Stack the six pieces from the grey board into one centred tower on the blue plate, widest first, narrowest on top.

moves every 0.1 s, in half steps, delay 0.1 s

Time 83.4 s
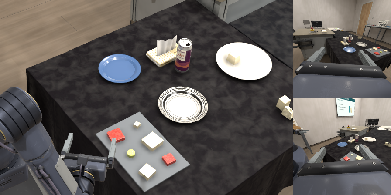C545 R476759466510507599599498490110e441683417 L368769625597507521521502402110e318689593

hold
B500504502
B499515506
B498529512
B497542517
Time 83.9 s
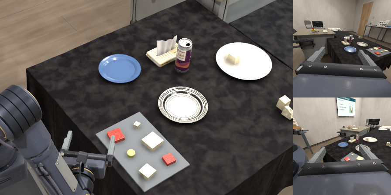C545 R474759470509507599600498491110e440683420 L364768627597507523522503403110e316689595

B496552522
R497498502 B495558524
B495561525
B496559524
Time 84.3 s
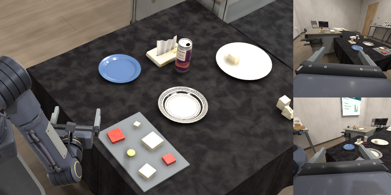C545 R461759496503507600600498498110e431683441 L341769645595507529529502404110e297689608

B496552522
B496544519
B498532514
B499518508
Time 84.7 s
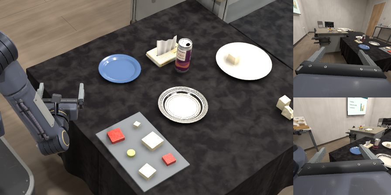C545 R447759518497507600600498504110e420683463 L318769660594507535534502406110e276689621

hold
hold
hold
hold
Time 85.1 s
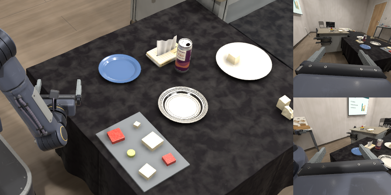C545 R446759521496507600600498504110e418683467 L315768661593507535535502406110e271689623

R516510501497502502466
R536522502492506503500
R559538505485512506500
R573548507480516509500
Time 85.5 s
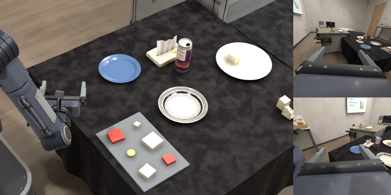C545 R451762521498511599600500502110e420684467 L315769661593507535535502406110e271689623

R581554507475520510500
R578554504471522511500
R574550504471524511500
R570548502472524512500
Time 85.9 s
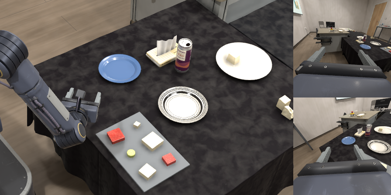C545 R468773523510530595599507487076e425687468 L315769661593507535535502406110e271689623

R567546502472522512500
R564544501471522511500
R562542501471522511500
R560542499471522511500
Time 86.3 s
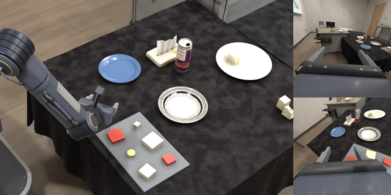C545 R482783524522549584595510470076e428688471 L315769661593507535535502406110e271689623

R560542499471522511500
R560542499472522512500
R560542499472522512500
R560544499471522511500
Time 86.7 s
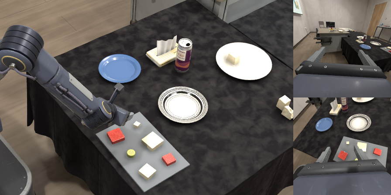C545 R495793524528568568588511453076e433689477 L315769662593507535535502406110e271689623

R560546499471522511500
R566552500472522512500
R569556501472522512500
R569564501472522509500
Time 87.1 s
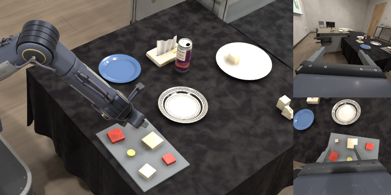C545 R509804524531583547578506438076e441693488 L315769662593507535535502406110e271689623

R564570501476518507500
R556570500483512507500
R536558499492506503500
R517544500
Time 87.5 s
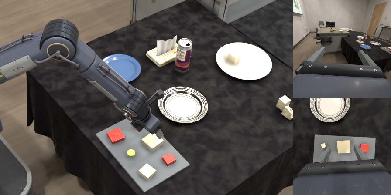C545 R523818525530590530570500429076e452705505 L316769662593507535535502406110e271689623

R506526498
R502512499
hold
hold
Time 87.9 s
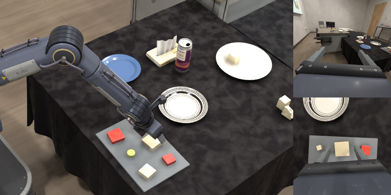C545 R524824525531590530570500429076e455711506 L315769662593507535535502406110e271689623

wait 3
R499498498
hold
hold
R497512500
R497526500498502501500
R498534501
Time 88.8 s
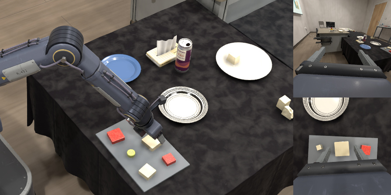C545 R524824525531590530570500429076e455712506 L315769662593507535535502406110e271689623

R500534503
R498528501
R498518501502500499477
R499510498 L499498498
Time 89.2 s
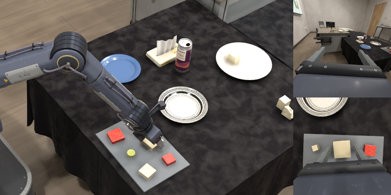C545 R524832525530591529569500428076e458717506 L315769662593507535535502406110e271689623

R499508498
hold
hold
R499500498
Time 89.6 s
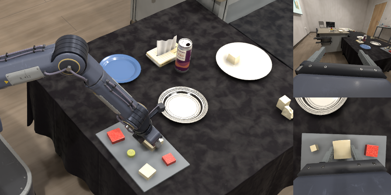C545 R524833525531590530569500428054e458718505 L315769661593507535535502406110e271689623

hold
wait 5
R500480500
R498460501
R495444511
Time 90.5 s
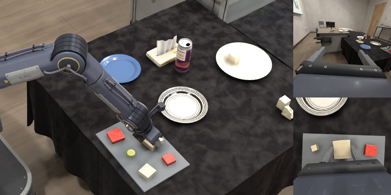C545 R524831525531590530569500428053e458717505 L316769661593507535535502406110e271689623

R492440520
R492454523
R493476517
hold
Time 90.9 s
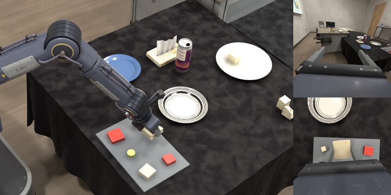C545 R522821529531590530569500428053e454709509 L315769662593507535535502406110e271689623

R500496503
hold
hold
R494500516
R486500536500498500500
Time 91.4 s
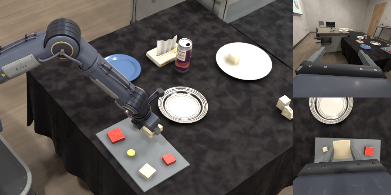C545 R522821530531590530569500428053e453708510 L315769661593507535535502406110e271689623

R478498562500496500500
R470498579500494500500
R467500592500492500500
R466500597500490500500
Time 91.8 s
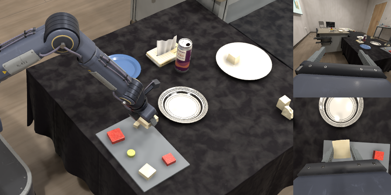C545 R518821543530590531571500430053e452707516 L315769662593507535535502406110e271689623

R465500603500490500500
R463498601500488500500
R463498601500488500500
R465498600500488500500
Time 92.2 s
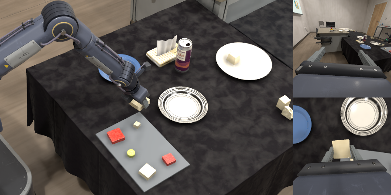C545 R510821564527591533577500436053e448706529 L315769662593507535535502406110e271689623

R465500603500488500500
R467500599502488499500
R463500604502488499500
R463500601500488500500
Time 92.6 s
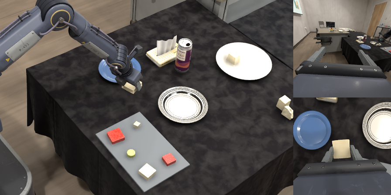C545 R502821586524590535582500443053e443708543 L315769662593507535535502406110e271689623

R463502601500490500500
R465506600502492499500
R468514591502492499500
R473522580
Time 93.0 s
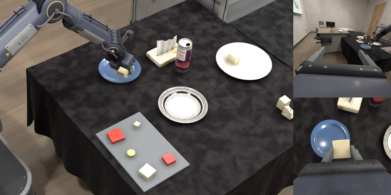C545 R494822608522590537586500449053e435713557 L315769662593507535535502406110e271689623

R482526551500498500500
R487524531
R496516512
R500510503
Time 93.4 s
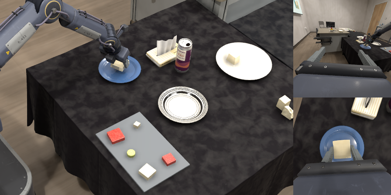C545 R490828621521591537587500451053e431721565 L315769662593507535535502406110e271689623

hold
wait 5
R500498497
hold
hold
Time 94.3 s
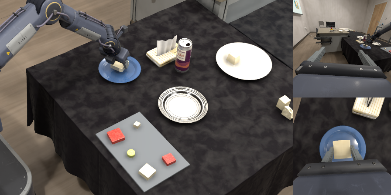C545 R490829621521590537587500451053e431723566 L315769662593507535535502406110e271689623

hold
R499506498
R500516497
R500520497
R502518499
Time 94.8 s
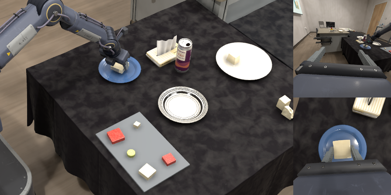C545 R490832621521590537587500451053e432724566 L315769662593507535535502406110e271689623

R500512500
R499508498500500500515
hold
hold
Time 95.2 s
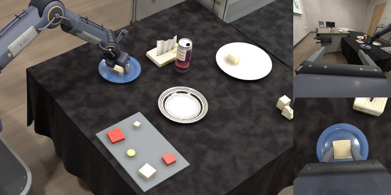C545 R490834621521590537587500451053e432726566 L315769662593507535535502406110e271689623

R500500497
hold
hold
hold
hold
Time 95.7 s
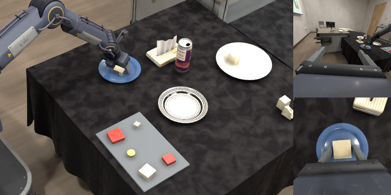C545 R490834621521590537587500451068e433727566 L315769662593507535535502406110e271689623

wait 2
R499480498
R498462494
R500450468501502502500
R500452437501506502500
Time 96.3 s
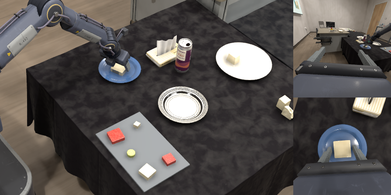C545 R490831621521590537587499451068e432723565 L315769662593507535535502406110e271689623

R501462411500512500500
R501478397498518501500
R501488390498522501500
R500490388498524501500
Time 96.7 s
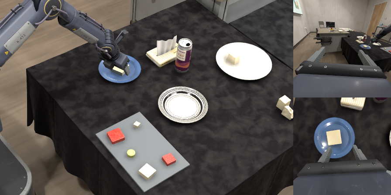C545 R490823604524591535583500444068e434710556 L315769662593507535535502406110e271689623

R499492391498524501500
R501492387498526501500
R501492390498526501500
R500492388500526503500
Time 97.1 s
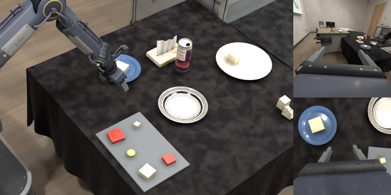C545 R491821580529591530571500430068e438701542 L315769662593507535535502406110e271689623

R500492388501524502500
R500492388498522501500
R499492386498522501500
R499496391498518501500
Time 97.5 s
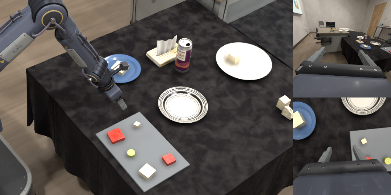C545 R491819556533591524558500418068e442695526 L315769662593507535535502406110e271689623

R499506398500512500500
R497514409500508500500
R497520433
R499522464
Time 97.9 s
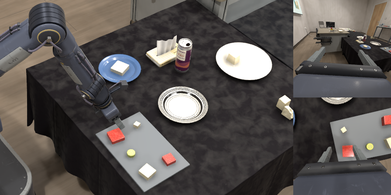C545 R491820535535591520549500413068e445695506 L315769661593507535535502406110e271689623

R500518483
R499510496
R499504498
hold
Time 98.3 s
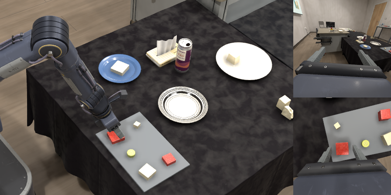C545 R491824530535592520549500413068e447698499 L315769662593507535535502406110e271689623

hold
hold
R500512500500502500500
R500524500
R500534500500502500500e519530496
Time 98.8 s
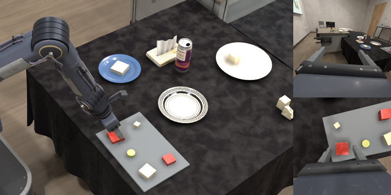C545 R491825530535592519548500412068e448699499 L315769662593507535535502406110e271689623

R497534500500502500500
R498526501
R499516498500502500478
R499510498
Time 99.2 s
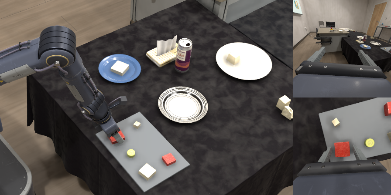C545 R491832530535592519547500412068e452705498 L315769662593507535535502406110e271689623

R500508500
R500504500
hold
hold
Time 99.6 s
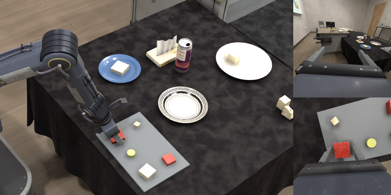C545 R491834530536592518547500412057e453707498 L315769662593507535535502406110e271689623

R499498498500500500496
hold
hold
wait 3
R497480500
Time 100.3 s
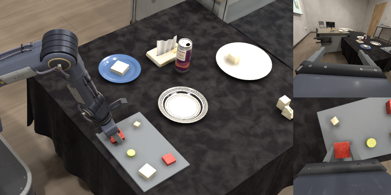C545 R491834530535592518547500412048e453707498 L315769662593507535535502406110e271689623

R498460501
R501444512
R499440520
R499456523
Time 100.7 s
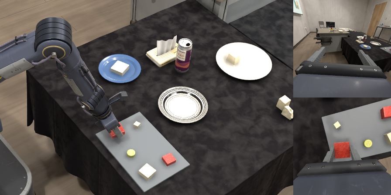C545 R491825532536592518547500412048e449700501 L315769661593507535535502406110e271689623

R501478519
R501492509
hold
hold
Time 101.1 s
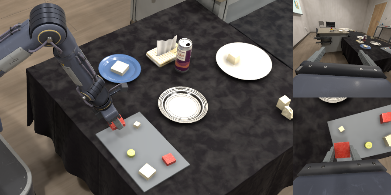C545 R491821535535592518547500412048e445695508 L315769662593507535535502406110e271689623

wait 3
R498500501
hold
R497500500
hold
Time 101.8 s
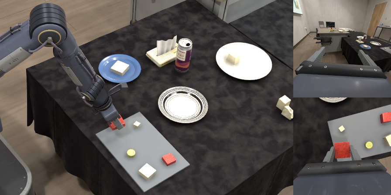C545 R491821535535592518547500412048e445695508 L315769662593507535535502406110e271689623

hold
R501498516502498499500
R502498538502494499500
R499498564500490500500
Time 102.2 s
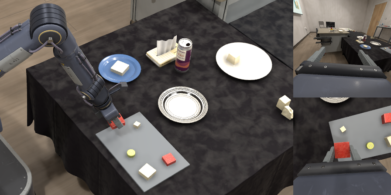C545 R491821538536591519548500412048e445695509 L315769661593507535535502406110e271689623

R499498586500486500500
R501498602500482500500
R500498608500478500500
R499496610500476500500
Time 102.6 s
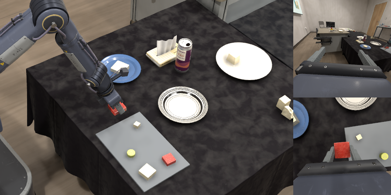C545 R491821557533592523557500418048e443696524 L315769662593507535535502406110e271689623

R498496606500474500500
R498498606500474500500e481522567
R500498608502474499500e481526564
R500498608502474499500e479530564
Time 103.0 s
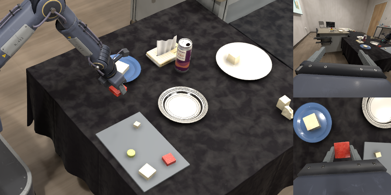C545 R490821580528592528572500430047e437700542 L315769662593507535535502406110e271689623

R499496610502474499500e478536562
R500500605500476500500e480542555
R501502607500478500500
R500508598500484500500
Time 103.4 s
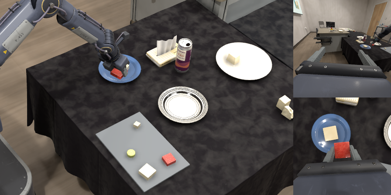C545 R490821604522592533584500445047e433708556 L315769662593507535535502406110e271689623

R499512589502488499500
R498518560502492499500
R501520536
R503514515
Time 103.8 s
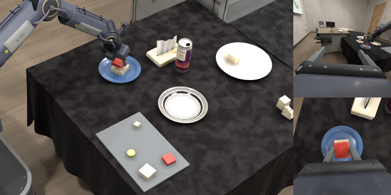C545 R490825620519592535588500452047e429719565 L315769662593507535535502406110e271689623

R501510504
hold
hold
hold
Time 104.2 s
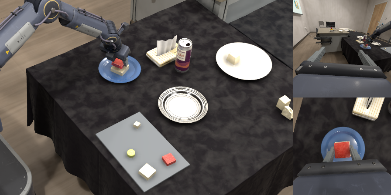C545 R490827622519592535588500452047e430722567 L315769662593507535535502406110e271689623

hold
hold
R500496497
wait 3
R502506499
R502512499
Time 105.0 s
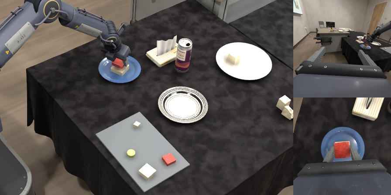C545 R490826621519592535588500452047e430722566 L315769662593507535535502406110e271689623

R499514498
R499512498
R500508497
R500504497500500500514
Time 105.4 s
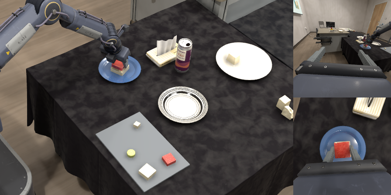C545 R490829622519592535588500452047e430724567 L315769662593507535535502406110e271689623

hold
hold
hold
hold
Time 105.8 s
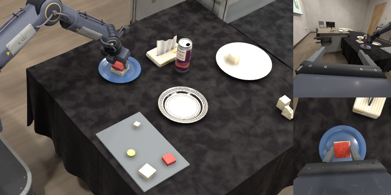C545 R490830621519592535588500452056e431725567 L315769662593507535535502406110e271689623

hold
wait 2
R499480498
R500462493
R508452465
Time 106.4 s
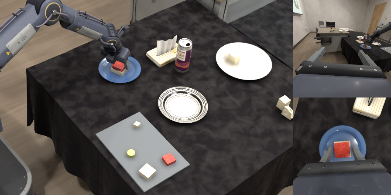C545 R490829621519592535588500452061e430724567 L315769662593507535535502406110e271689623

R517456430500502500500
R521468405501504502500
R522482392501504502500
R521494387500504500500
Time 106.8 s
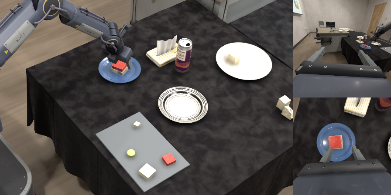C545 R493820609520592535587500451061e433712558 L315769662593507535535502406110e271689623

R523496386500506500500
R525498385502506499500
R524498388502506499500
R524498391500506500500
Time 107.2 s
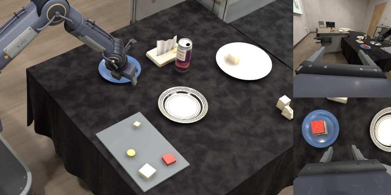C545 R499819585522591535585500447061e441705542 L315769662593507535535502406110e271689623

R524496391500506500500
R523498386500508500500
R521498387500508500500
R523498386500508500500
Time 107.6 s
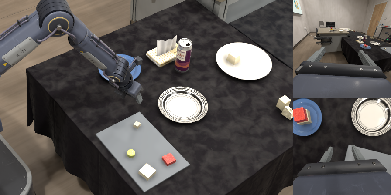C545 R504818561524591534582500443061e446702526 L315769662593507535535502406110e271689623

R524496388501506502500
R523496386500506500500
R524496391502506499500
R524498391502506499500
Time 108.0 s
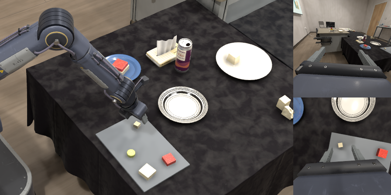C545 R509818537525591533579500439061e449701510 L315769661593507535535502406110e271689623

R524498388500506500500
R523498386500506500500
R521500390
R520508396500502500500
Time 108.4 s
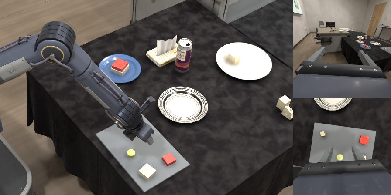C545 R515818514527591532577500436061e450703498 L315769661593507535535502406110e271689623

R520516406
R515524431
R507526458
R502520482
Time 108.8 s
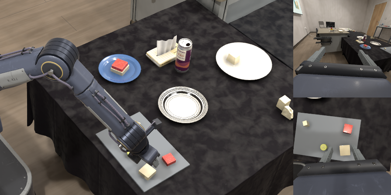C545 R519821494527591532576500435061e453709489 L316768661593507535535502406110e271689623

R501510494
R500504500
hold
hold
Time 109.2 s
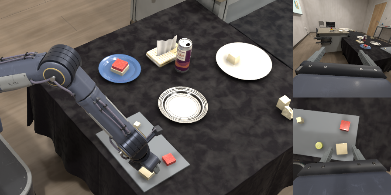C545 R520824492527591532576500435061e454712488 L316769661593507535535502406110e271689623

hold
hold
hold
R498498501
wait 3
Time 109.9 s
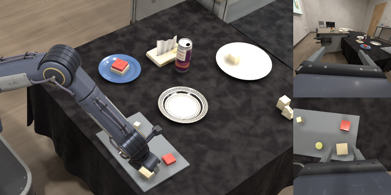C545 R520824492527591532576500435061e454712488 L316769661593507535535502406110e271689623

R497510500
R496524501
R497532502
R498530501
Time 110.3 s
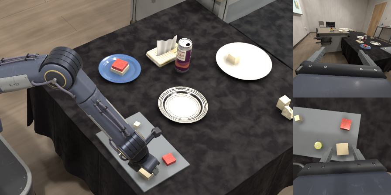C545 R519828492527591532576500435061e455714487 L315769661593507535535502406110e271689623

R498524501
R498516501500500500479
R500510500
R499508498
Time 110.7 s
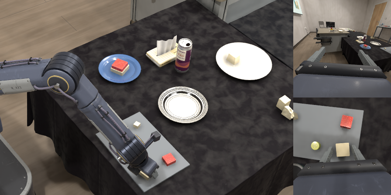C545 R519833493527591532576500435061e456718487 L316769661593507535535502406110e271689623

hold
hold
hold
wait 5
R500480500
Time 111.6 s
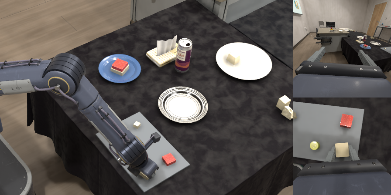C545 R519834493527591532576500435041e457719487 L316769661593507535535502406110e271689623

R498460501
R495442511
R495440521
R494456523
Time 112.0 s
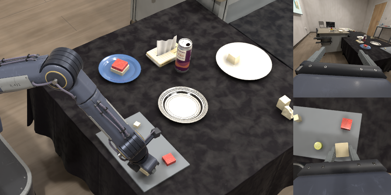C545 R519827494527591532576500435041e454713488 L316768661593507535535502406110e271689623

R495478518
R497492510
hold
hold
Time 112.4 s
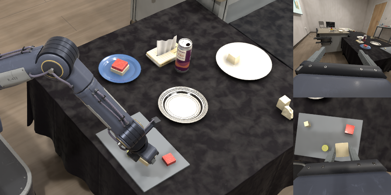C545 R518821497527591532576500435041e452708491 L316769661593507535535502406110e271689623

hold
R495498518
R490496541
R485494569502498499500
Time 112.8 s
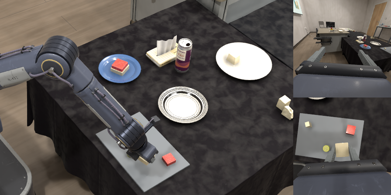C545 R517821500527591532576500435041e452708491 L316768661593507535535502406110e271689623

R481496589
R477496604500496500500
R475494608499494498500
R474494606499494498500
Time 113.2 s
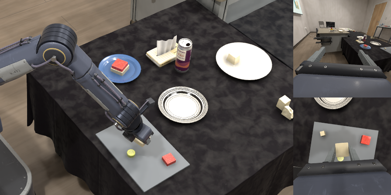C545 R513820520527591533578500437041e451704499 L315769662593507535535502406110e271689623

R475494610500494500500
R475494608501494502500
R475494610501494502500
R476494609500492500500
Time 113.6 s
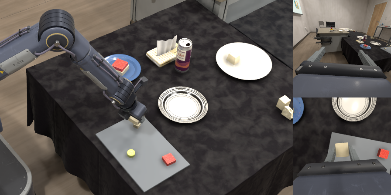C545 R508819543525591534580500440041e449702512 L316769662593507535535502406110e271689623

R477494606499492498500
R475494610500494500500
R475496608500494500500
R476494612502492499500
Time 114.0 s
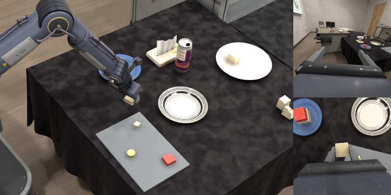C545 R502818567523591535583500444041e446702527 L315769662593507535535502406110e271689623

R477494606502494499500
R476494609500494500500e472516571
R475496610500494500500e468520573
R477496606500496500500
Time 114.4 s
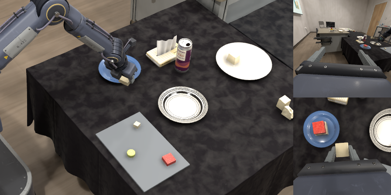C545 R497817591522591536586500449041e440704543 L315769662593507535535502406110e271689623

R477498606500496500500
R477504604502496499500
R480510590
R485516566500498500500
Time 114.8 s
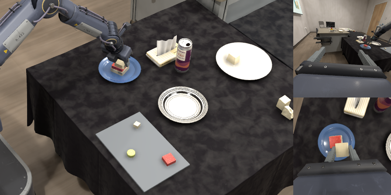C545 R492818613521591537587500451041e432711559 L315769662593507535535502406110e271689623

R489520544
R495516518
R499510506
hold
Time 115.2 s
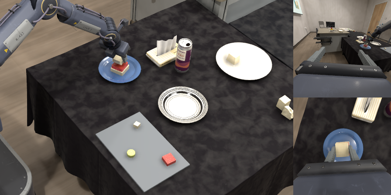C545 R490822622520591536588500452041e428718566 L315769662593507535535502406110e271689623

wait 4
R500498497
hold
hold
R500498497
hold
hold
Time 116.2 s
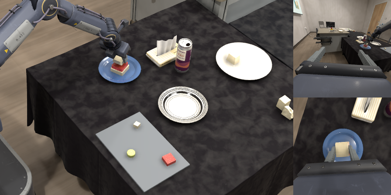C545 R490822622520591536588500452041e429719566 L315769662593507535535502406110e271689623

R499504498
R499510498
R500514497503500500500
R499514496
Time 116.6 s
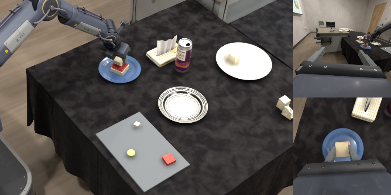C545 R490824622520591537588500452041e429719566 L315769662593507535535502406110e271689623

R499510496500500500500
R499504498500500500513
hold
hold
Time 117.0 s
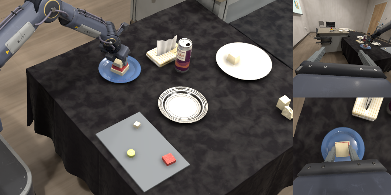C545 R490826621520591537588500452041e430721565 L315769662593507535535502406110e271689623

hold
hold
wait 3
R499482498
R501464494
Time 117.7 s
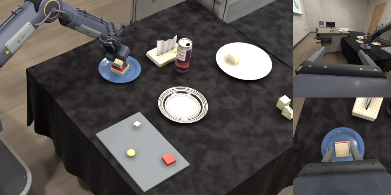C545 R490826621520591537588500452054e430721565 L315769662593507535535502406110e271689623

R511454470500502500500
R524456440
R534468415500506500500
R538486405500510500500
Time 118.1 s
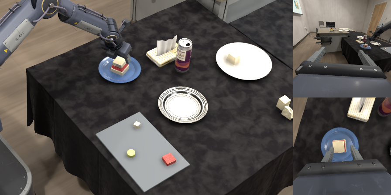C545 R493817615521591537587500451054e431713561 L315769662593507535535502406110e271689623

R541496398500512500500
R541500398500514500500
R539500399500514500500
R539500399500516500500
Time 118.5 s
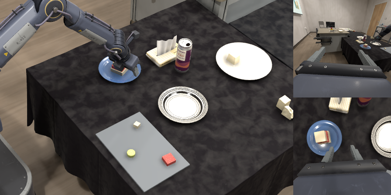C545 R501816594524590535583500444054e437707550 L315769662593507535535502406110e271689623

R541500398500518500500
R541500398500518500500
R543502397500518500500
R543500397502518499500
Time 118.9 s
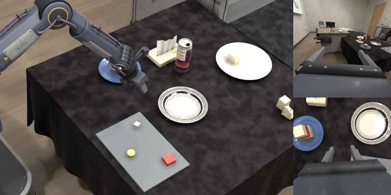C545 R510816573528590532575500434054e443705538 L315769662593507535535502406110e271689623

R541500398502516499500
R539500399500516500500
R539500399500516500500
R539500399499516498500
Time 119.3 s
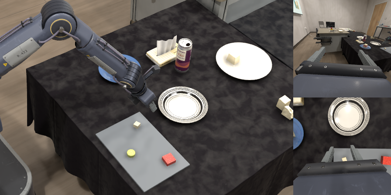C545 R520817551532590529566500425054e449706527 L315769662593507535535502406110e271689623

R541500395499516498500
R539502399500514500500
R539502399500512500500
R539506402500510500500
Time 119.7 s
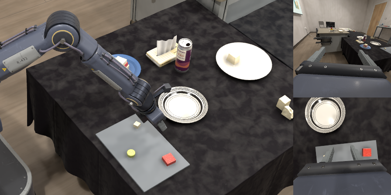C545 R529817530536590525557500418054e453708517 L315769662593507535535502406110e271689623

R535512407
R531520419
R521526443
R511526468
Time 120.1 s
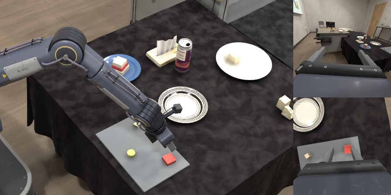C545 R537820510536590523553500415054e457716508 L315769661593507535535502406110e271689623

R504518485
R501508494
R498502501
hold
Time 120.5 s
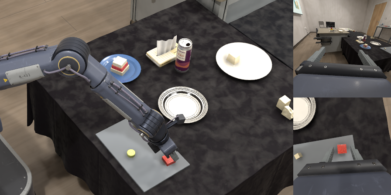C545 R538824506537590523553500415054e459720505 L316769661593507535535502406110e271689623

hold
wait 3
R498498501
hold
hold
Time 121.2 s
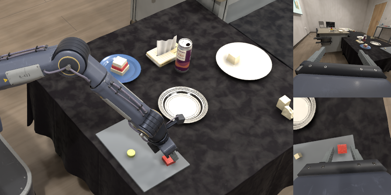C545 R538824506537590523553500415054e459720505 L316769661593507535535502406110e271689623

hold
R500512500
R498524501
R498532501
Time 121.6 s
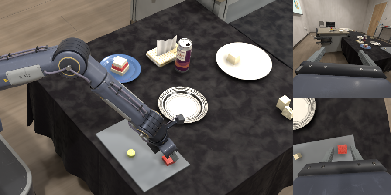C545 R538826507537590523553500415054e459721505 L315769661593507535535502406110e271689623

R500532500
R497526500
R498516501502502499479
R498510501
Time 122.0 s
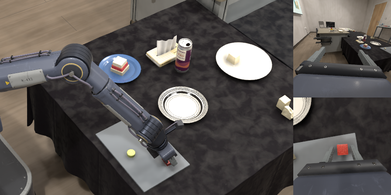C545 R538832507537590523553500415054e461725505 L316769661593507535535502406110e271689623

R499508498
hold
hold
hold
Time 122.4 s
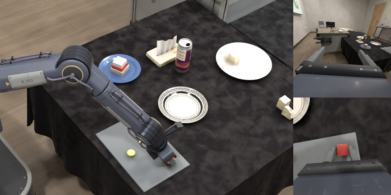C545 R538834507537590523553500415035e461727504 L315769661593507535535502406110e271689623

hold
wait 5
R500480500
R498460501
R495442511
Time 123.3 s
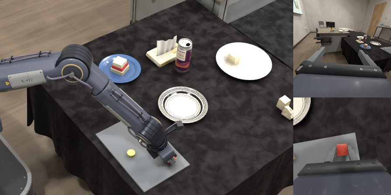C545 R538831507537590523553500415035e461726505 L316769661593507535535502406110e271689623

R490440521
R489456522
R491478516
R496494508
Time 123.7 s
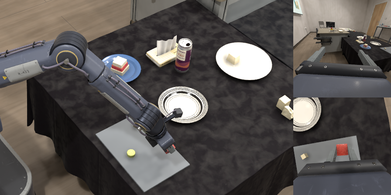C545 R536821511537590523553500415035e458716507 L315769662593507535535502406110e271689623

hold
R500498500
hold
R498498504
R491498516500498500500
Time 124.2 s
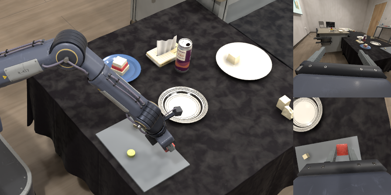C545 R536821511537590523553500415035e457716508 L315769661593507535535502406110e271689623

R486496532500496500500
R475492559500494500500
R467492579500492500500
R460492594500490500500
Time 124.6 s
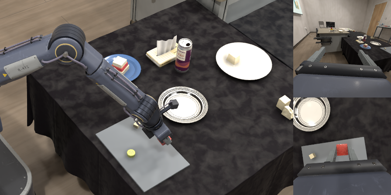C545 R532820521536590524555500417035e456713511 L316768661593507535535502406110e271689623

R460492596500488500500
R459490599500486500500
R459490599500484500500
R458490597500484500500
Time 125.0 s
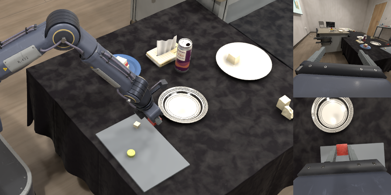C545 R524818542534590528563500422035e452708520 L315769662593507535535502406110e271689623

R459492595500484500500
R458492597500484500500
R458492597500484500500
R458492597500482500500
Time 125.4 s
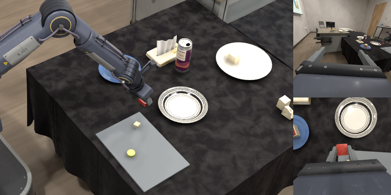C545 R515817563531590531572500430035e447705531 L315769662593507535535502406110e271689623

R459490599501482502500
R459490599501484502500
R458492597502484499500
R458490597502484499500
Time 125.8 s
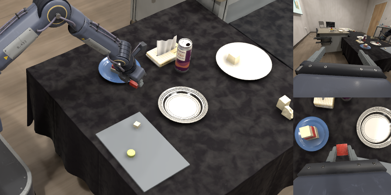C545 R506815584526590535580500440035e441705542 L315769662593507535535502406110e271689623

R458490597500486500500
R459492599500488500500
R458498597500490500500
R463502587500492500500
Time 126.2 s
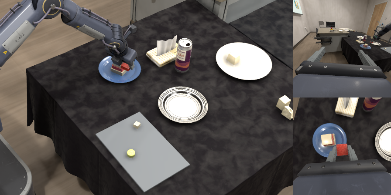C545 R497814605522590537586500448035e434707554 L315769662593507535535502406110e271689623

R466508580502494499500
R476514556502496499500
R485518535
R495514513
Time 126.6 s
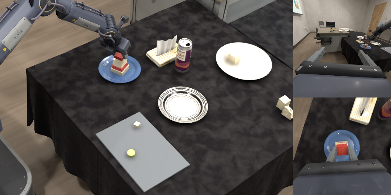C545 R490816620521590538588500452035e428713563 L315769662593507535535502406110e271689623

R499508506
hold
hold
hold
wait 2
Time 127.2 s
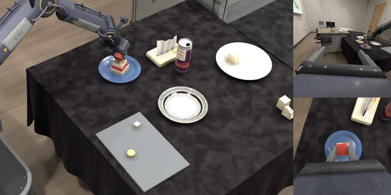C545 R490818622521590538588500452035e428715565 L315769662593507535535502406110e271689623

R499498496
hold
R500500497
hold
hold
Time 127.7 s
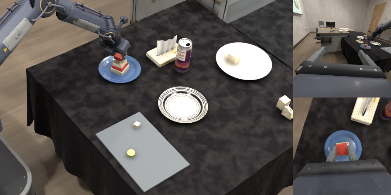C545 R490818621521590538588500452035e428715564 L315769662593507535535502406110e271689623

R500504497
R500510497
R500514497
R500512497
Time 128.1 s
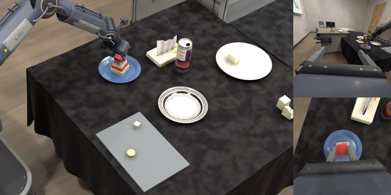C545 R490820621521590538588500452035e429716565 L315769662593507535535502406110e271689623

R499508498
R500504500500500500512
R500502500
hold
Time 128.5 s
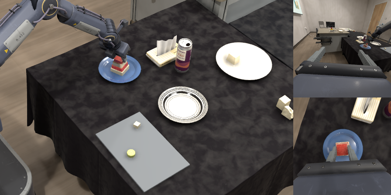C545 R490822621521590538588500452035e429717565 L315769662593507535535502406110e271689623

hold
hold
hold
R500480497
R501462492500502500500
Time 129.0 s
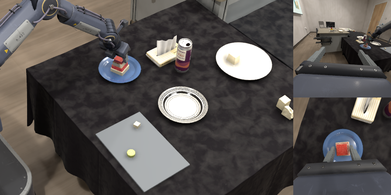C545 R490822621521590538588500452047e429718565 L315769662593507535535502406110e271689623

R504454463500506500500
R508458431501512502500
R512474406501522502500
R516490394498530501500
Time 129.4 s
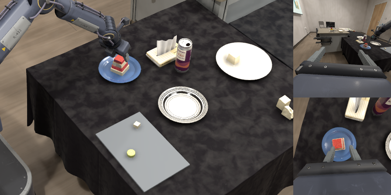C545 R492813612524590537584500446047e428709560 L315769662593507535535502406110e271689623

R516500394498534501500
R514502402500536500500
R512504406500538500500
R512504413498538501500
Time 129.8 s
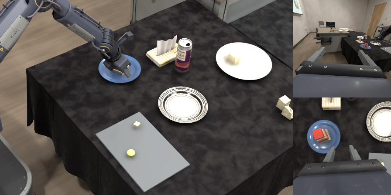C545 R495813590532590530568500426047e429701553 L315769662593507535535502406110e271689623

R511506414498538501500
R510504417498538501500
R510502417500538500500
R510504420500536500500
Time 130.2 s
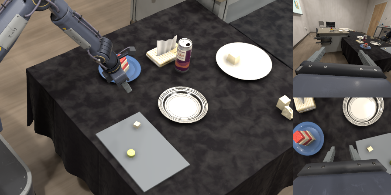C545 R498814572538590519544500410047e429699551 L315769662593507535535502406110e271689623

R510504417498536501500
R511504414500538503500
R509504415501538502500
R510504410500538500500
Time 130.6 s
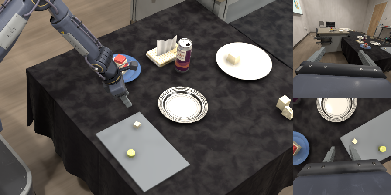C545 R500815554541591508517501402047e430698550 L315769662593507535535502406110e271689623

R509504408498536501500
R511506400498536501500
R512508392498536501500
R511510390500532500500
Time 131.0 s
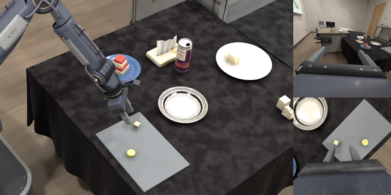C545 R503816534541591496490500401047e433700548 L315769662593507535535502406110e271689623

R511516397500522500500
R510522405500514500500
R507528437
R504528463
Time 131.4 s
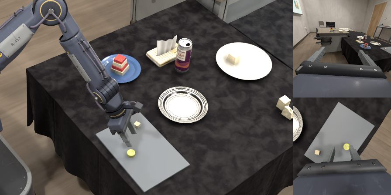C545 R505820513540591490475500403047e441701538 L315769661593507535535502406110e271689623

R502520482
R500510493
R499504498
hold
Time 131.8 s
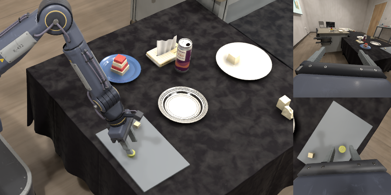C545 R506824510540591490475500403047e446703530 L315769662593507535535502406110e271689623

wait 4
R498500501
hold
hold
hold
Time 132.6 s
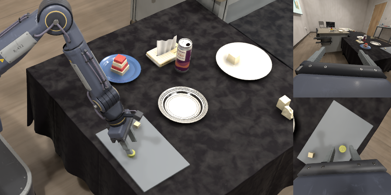C545 R505824510540591490475500403047e446703530 L315769662593507535535502406110e271689623

R499512498
R499524498
R502532499
R502532499
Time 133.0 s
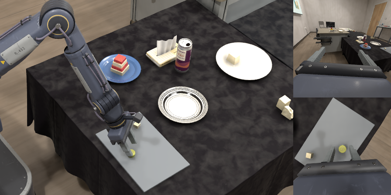C545 R505828510540591490475500403047e447704528 L315769662593507535535502406110e271689623

R500524500
R500516500500500500481
R500512500
R499508498
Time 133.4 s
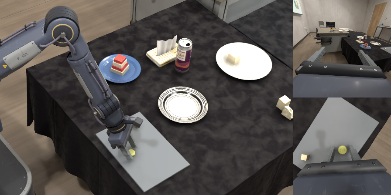C545 R506833511540591490475500403047e451708525 L315769662593507535535502406110e271689623

R499504498
hold
hold
hold
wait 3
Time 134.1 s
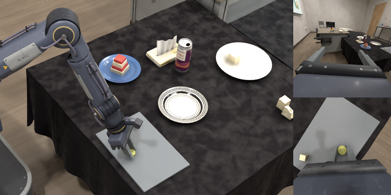C545 R506834511540591490475500403028e452709523 L315769662593507535535502406110e271689623

hold
R499480498
R498460501
R498444511
R497440519
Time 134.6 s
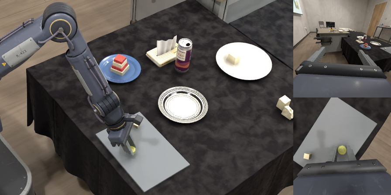C545 R505829511540591490476500403028e449706527 L315769661593507535535502406110e271689623

R499456523
R498478518
R499494508
hold
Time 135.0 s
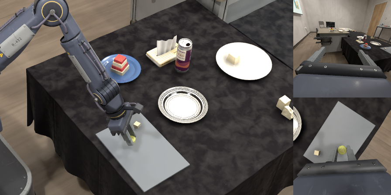C545 R505821516540591490475500403028e442703538 L315769662593507535535502406110e271689623

hold
hold
R497498517500496500500
R496494539500492500500
R491490567500482500500
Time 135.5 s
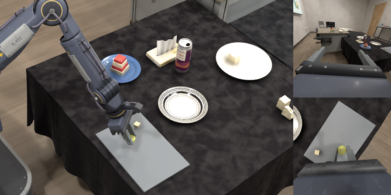C545 R505821517540591490476500403028e441703540 L315769661593507535535502406110e271689623

R489488588500474500500
R487488597500468500500
R488490598500466500500
R490490595500464500500
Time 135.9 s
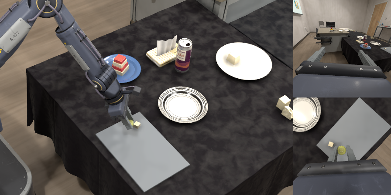C545 R503819534541591497494500400028e435701547 L315769662593507535535502406110e271689623

R489488593502462499500
R490488583502462499500
R490488583502462499500
R489490578500464500500
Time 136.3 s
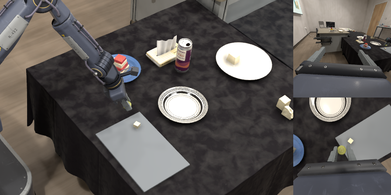C545 R500816554540591509521500402028e431699549 L315769662593507535535502406110e271689623

R489490581500464500500
R489490578501464502500
R491490577501464502500
R489488581502462499500
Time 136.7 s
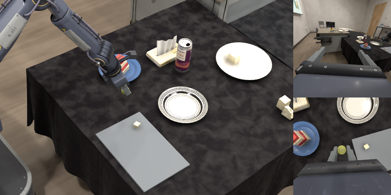C545 R498815571536591519546500411028e429699552 L315769662593507535535502406110e271689623

R488490584502462499500
R486488585500464500500
R485488591500462500500
R486488598500464500500
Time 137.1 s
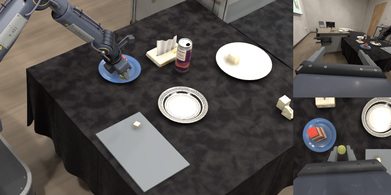C545 R495813590530591528569500428028e427701555 L315769662593507535535502406110e271689623

R487492600501466502500
R486498598503472500500
R487504590502478499500
R488510567502488499500
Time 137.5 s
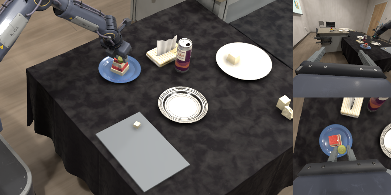C545 R492811611522591535585500447028e426708562 L315769662593507535535502406110e271689623

R494514541
R498514518
R501510504
hold
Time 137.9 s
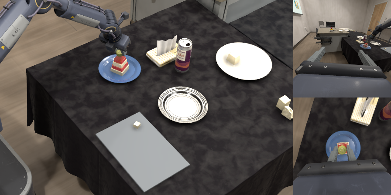C545 R490814622520591536588500452028e425714567 L315769662593507535535502406110e271689623

hold
hold
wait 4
R500504497
R500510497
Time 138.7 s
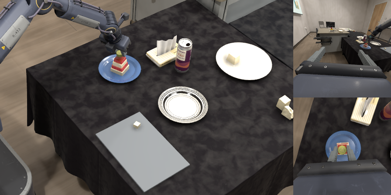C545 R490815622520591536587500452028e425715567 L315769662593507535535502406110e271689623

R500514497
R500512497
R500508497
R500504497500500500511
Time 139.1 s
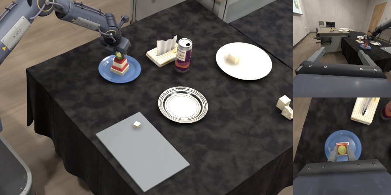C545 R490818622520591536588500452028e426716567 L315769662593507535535502406110e271689623

R500502497
hold
hold
hold
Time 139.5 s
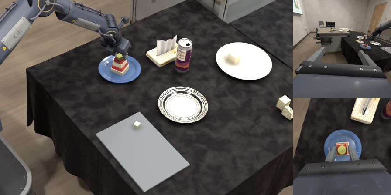C545 R490818621520591536588500452039e426717567 L315769662593507535535502406110e271689623

hold
R499480498
R500462493
R508456465
R515464434
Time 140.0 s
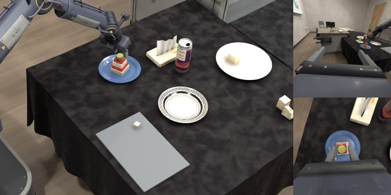C545 R490813620520591536588500452039e425714566 L315769662593507535535502406110e271689623

R522480409500502500500
R525496397
R525508392
R525512392500502500500
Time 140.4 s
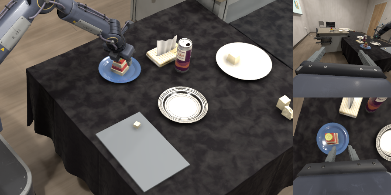C545 R495810601521591536587500451039e430705556 L315769662593507535535502406110e271689623

R524512391500504500500
R525512392
R525512392501502502500
R525512392501502502500
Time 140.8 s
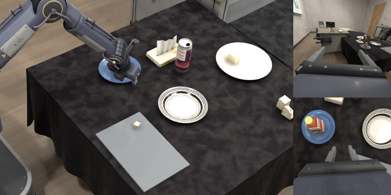C545 R501813578521591536586500449039e439701542 L315769662593507535535502406110e271689623

R523514394500502500500
R524518395500502500500
R523524404500502500500
R520530413
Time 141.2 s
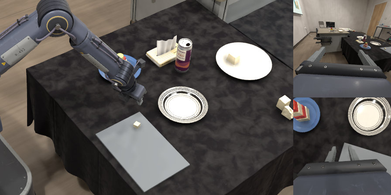C545 R507817556522591536585500448039e446701527 L315769662593507535535502406110e271689623

R514530439
R508528465
R502522486
R501512494
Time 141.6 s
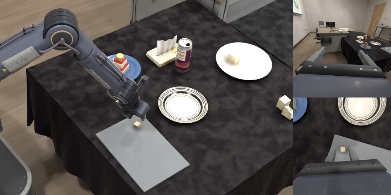C545 R509823545522591536585500448039e451706518 L315769662593507535535502406110e271689623

hold
R499500498
hold
hold
R499510498
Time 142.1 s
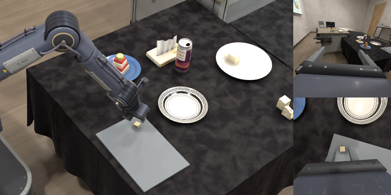C545 R509824545522591536585500448039e452707517 L315769662593507535535502406110e271689623

R499522498
R499532498
R500532500
R499526498
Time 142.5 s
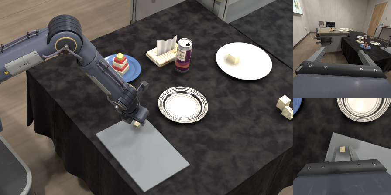C545 R509830545522591535585500448039e454710517 L315769662593507535535502406110e271689623

R499516498502502499480
R500508500
R499508498500500500500
hold
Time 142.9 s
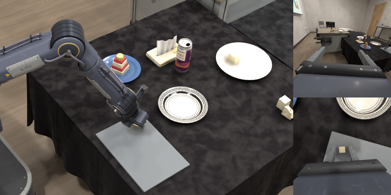C545 R509833545522591536585500447034e455713516 L315769661593507535535502406110e271689623

hold
hold
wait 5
R500480500
R498460501
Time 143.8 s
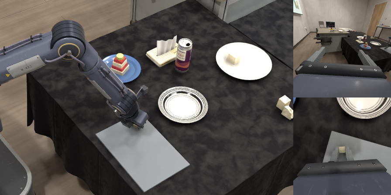C545 R509833545522591536585500447019e456714516 L315769662593507535535502406110e271689623

R495444511
R492440520
R494456523
R495478518
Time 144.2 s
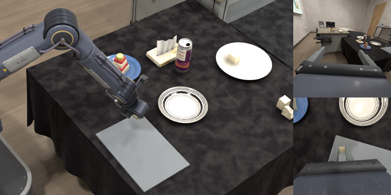C545 R508822548522591536585500447019e451706518 L315769662593507535535502406110e271689623

R497494510
hold
hold
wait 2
R496494515
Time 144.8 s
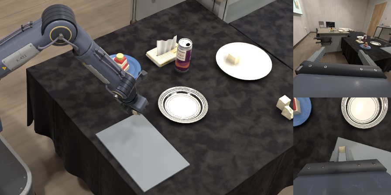C545 R508821550522591536585500447019e450704520 L315769662593507535535502406110e271689623

R491490536
R485486562500498500500
R481482581
R477478596500498500500
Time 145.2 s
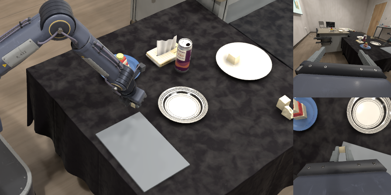C545 R506819559522591536585500448019e448703525 L315769662593507535535502406110e271689623

R474476599
R473476602500498500500
R475476603500496500500
R475478600
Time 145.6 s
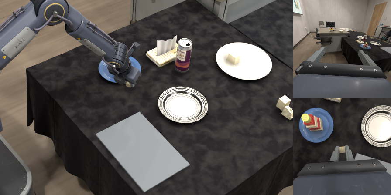C545 R500814581521591536586500449019e440702540 L315769662593507535535502406110e271689623

R475476603502498499500
R475478603502498499500
R475482600500498500500
R477488596500498500500
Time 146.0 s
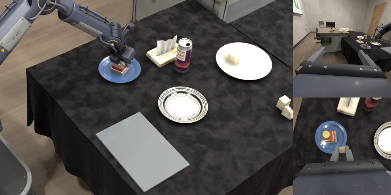C545 R495810603521591537587500451019e431704553 L315769662593507535535502406110e271689623

R479494588
R483504563502498499500
R489512540
R495514518
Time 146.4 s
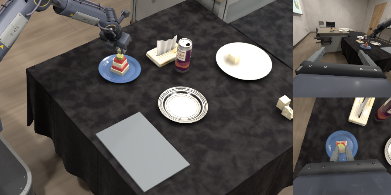C545 R490809620520591537588500452019e425710564 L315769662593507535535502406110e271689623

R499508506
R502502499
R500500497
hold
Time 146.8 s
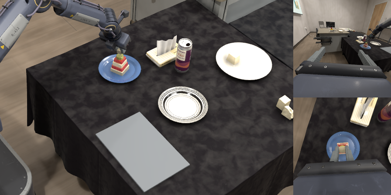C545 R490811622520591537588500452019e424712566 L315769662593507535535502406110e271689623

hold
R500504497
R500510497
R500514497
R499514498
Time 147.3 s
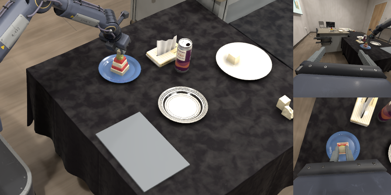C545 R490813621520591537588500452019e425713566 L315769662593507535535502406110e271689623

R499510498
R499504498500500500517
hold
R502500499
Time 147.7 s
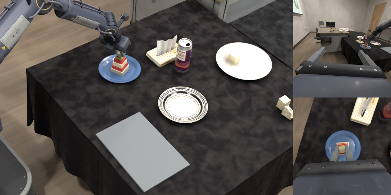C545 R490815621520591537588500452019e426714566 L315769662593507535535502406110e271689623

hold
hold
hold
R499498498
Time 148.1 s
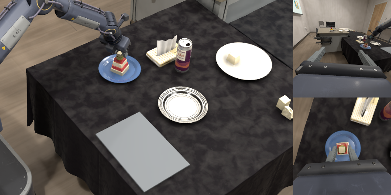C545 R490815621520591537588500452036e426715566 L315769662593507535535502406110e271689623

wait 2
R500482497500500500540
R499462496500500500540
R496436491500500500540
R490422482500500500540
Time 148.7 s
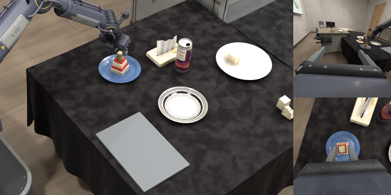C545 R490811621520591537588500452039e425712565 L315769662593507535535502406110e271689623

R481416467502500499527
R474418452503500498500
R469426446506500498500
R471440447
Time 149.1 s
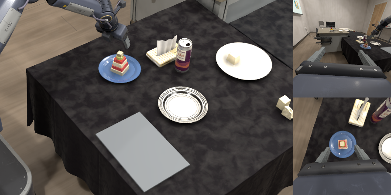C545 R487794615521590538588499452080e419697559 L315769662593507535535502406110e271689623

R477458457502500499500
R485470471502500499500
R491484484
R495492489
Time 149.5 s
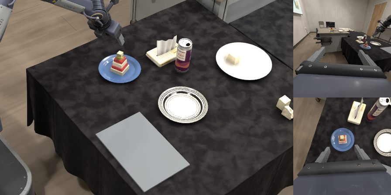C545 R482785606522589540588500452080e414687550 L315769662593507535535502406110e271689623

hold
R500498497
hold
hold
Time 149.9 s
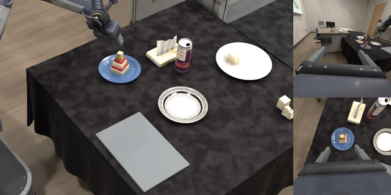C545 R481784605522589540588500452080e414685549 L315769662593507535535502406110e271689623

hold
hold
hold
hold
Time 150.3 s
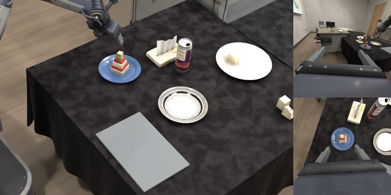C545 R481784605522589540588500452080e414686549 L315769662593507535535502406110e271689623

hold
hold
hold
hold
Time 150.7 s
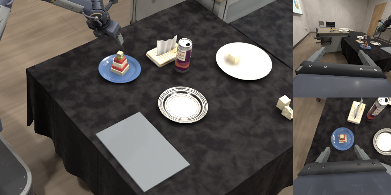C545 R481784605522589540588500452080e414686549 L315769662593507535535502406110e271689623

done
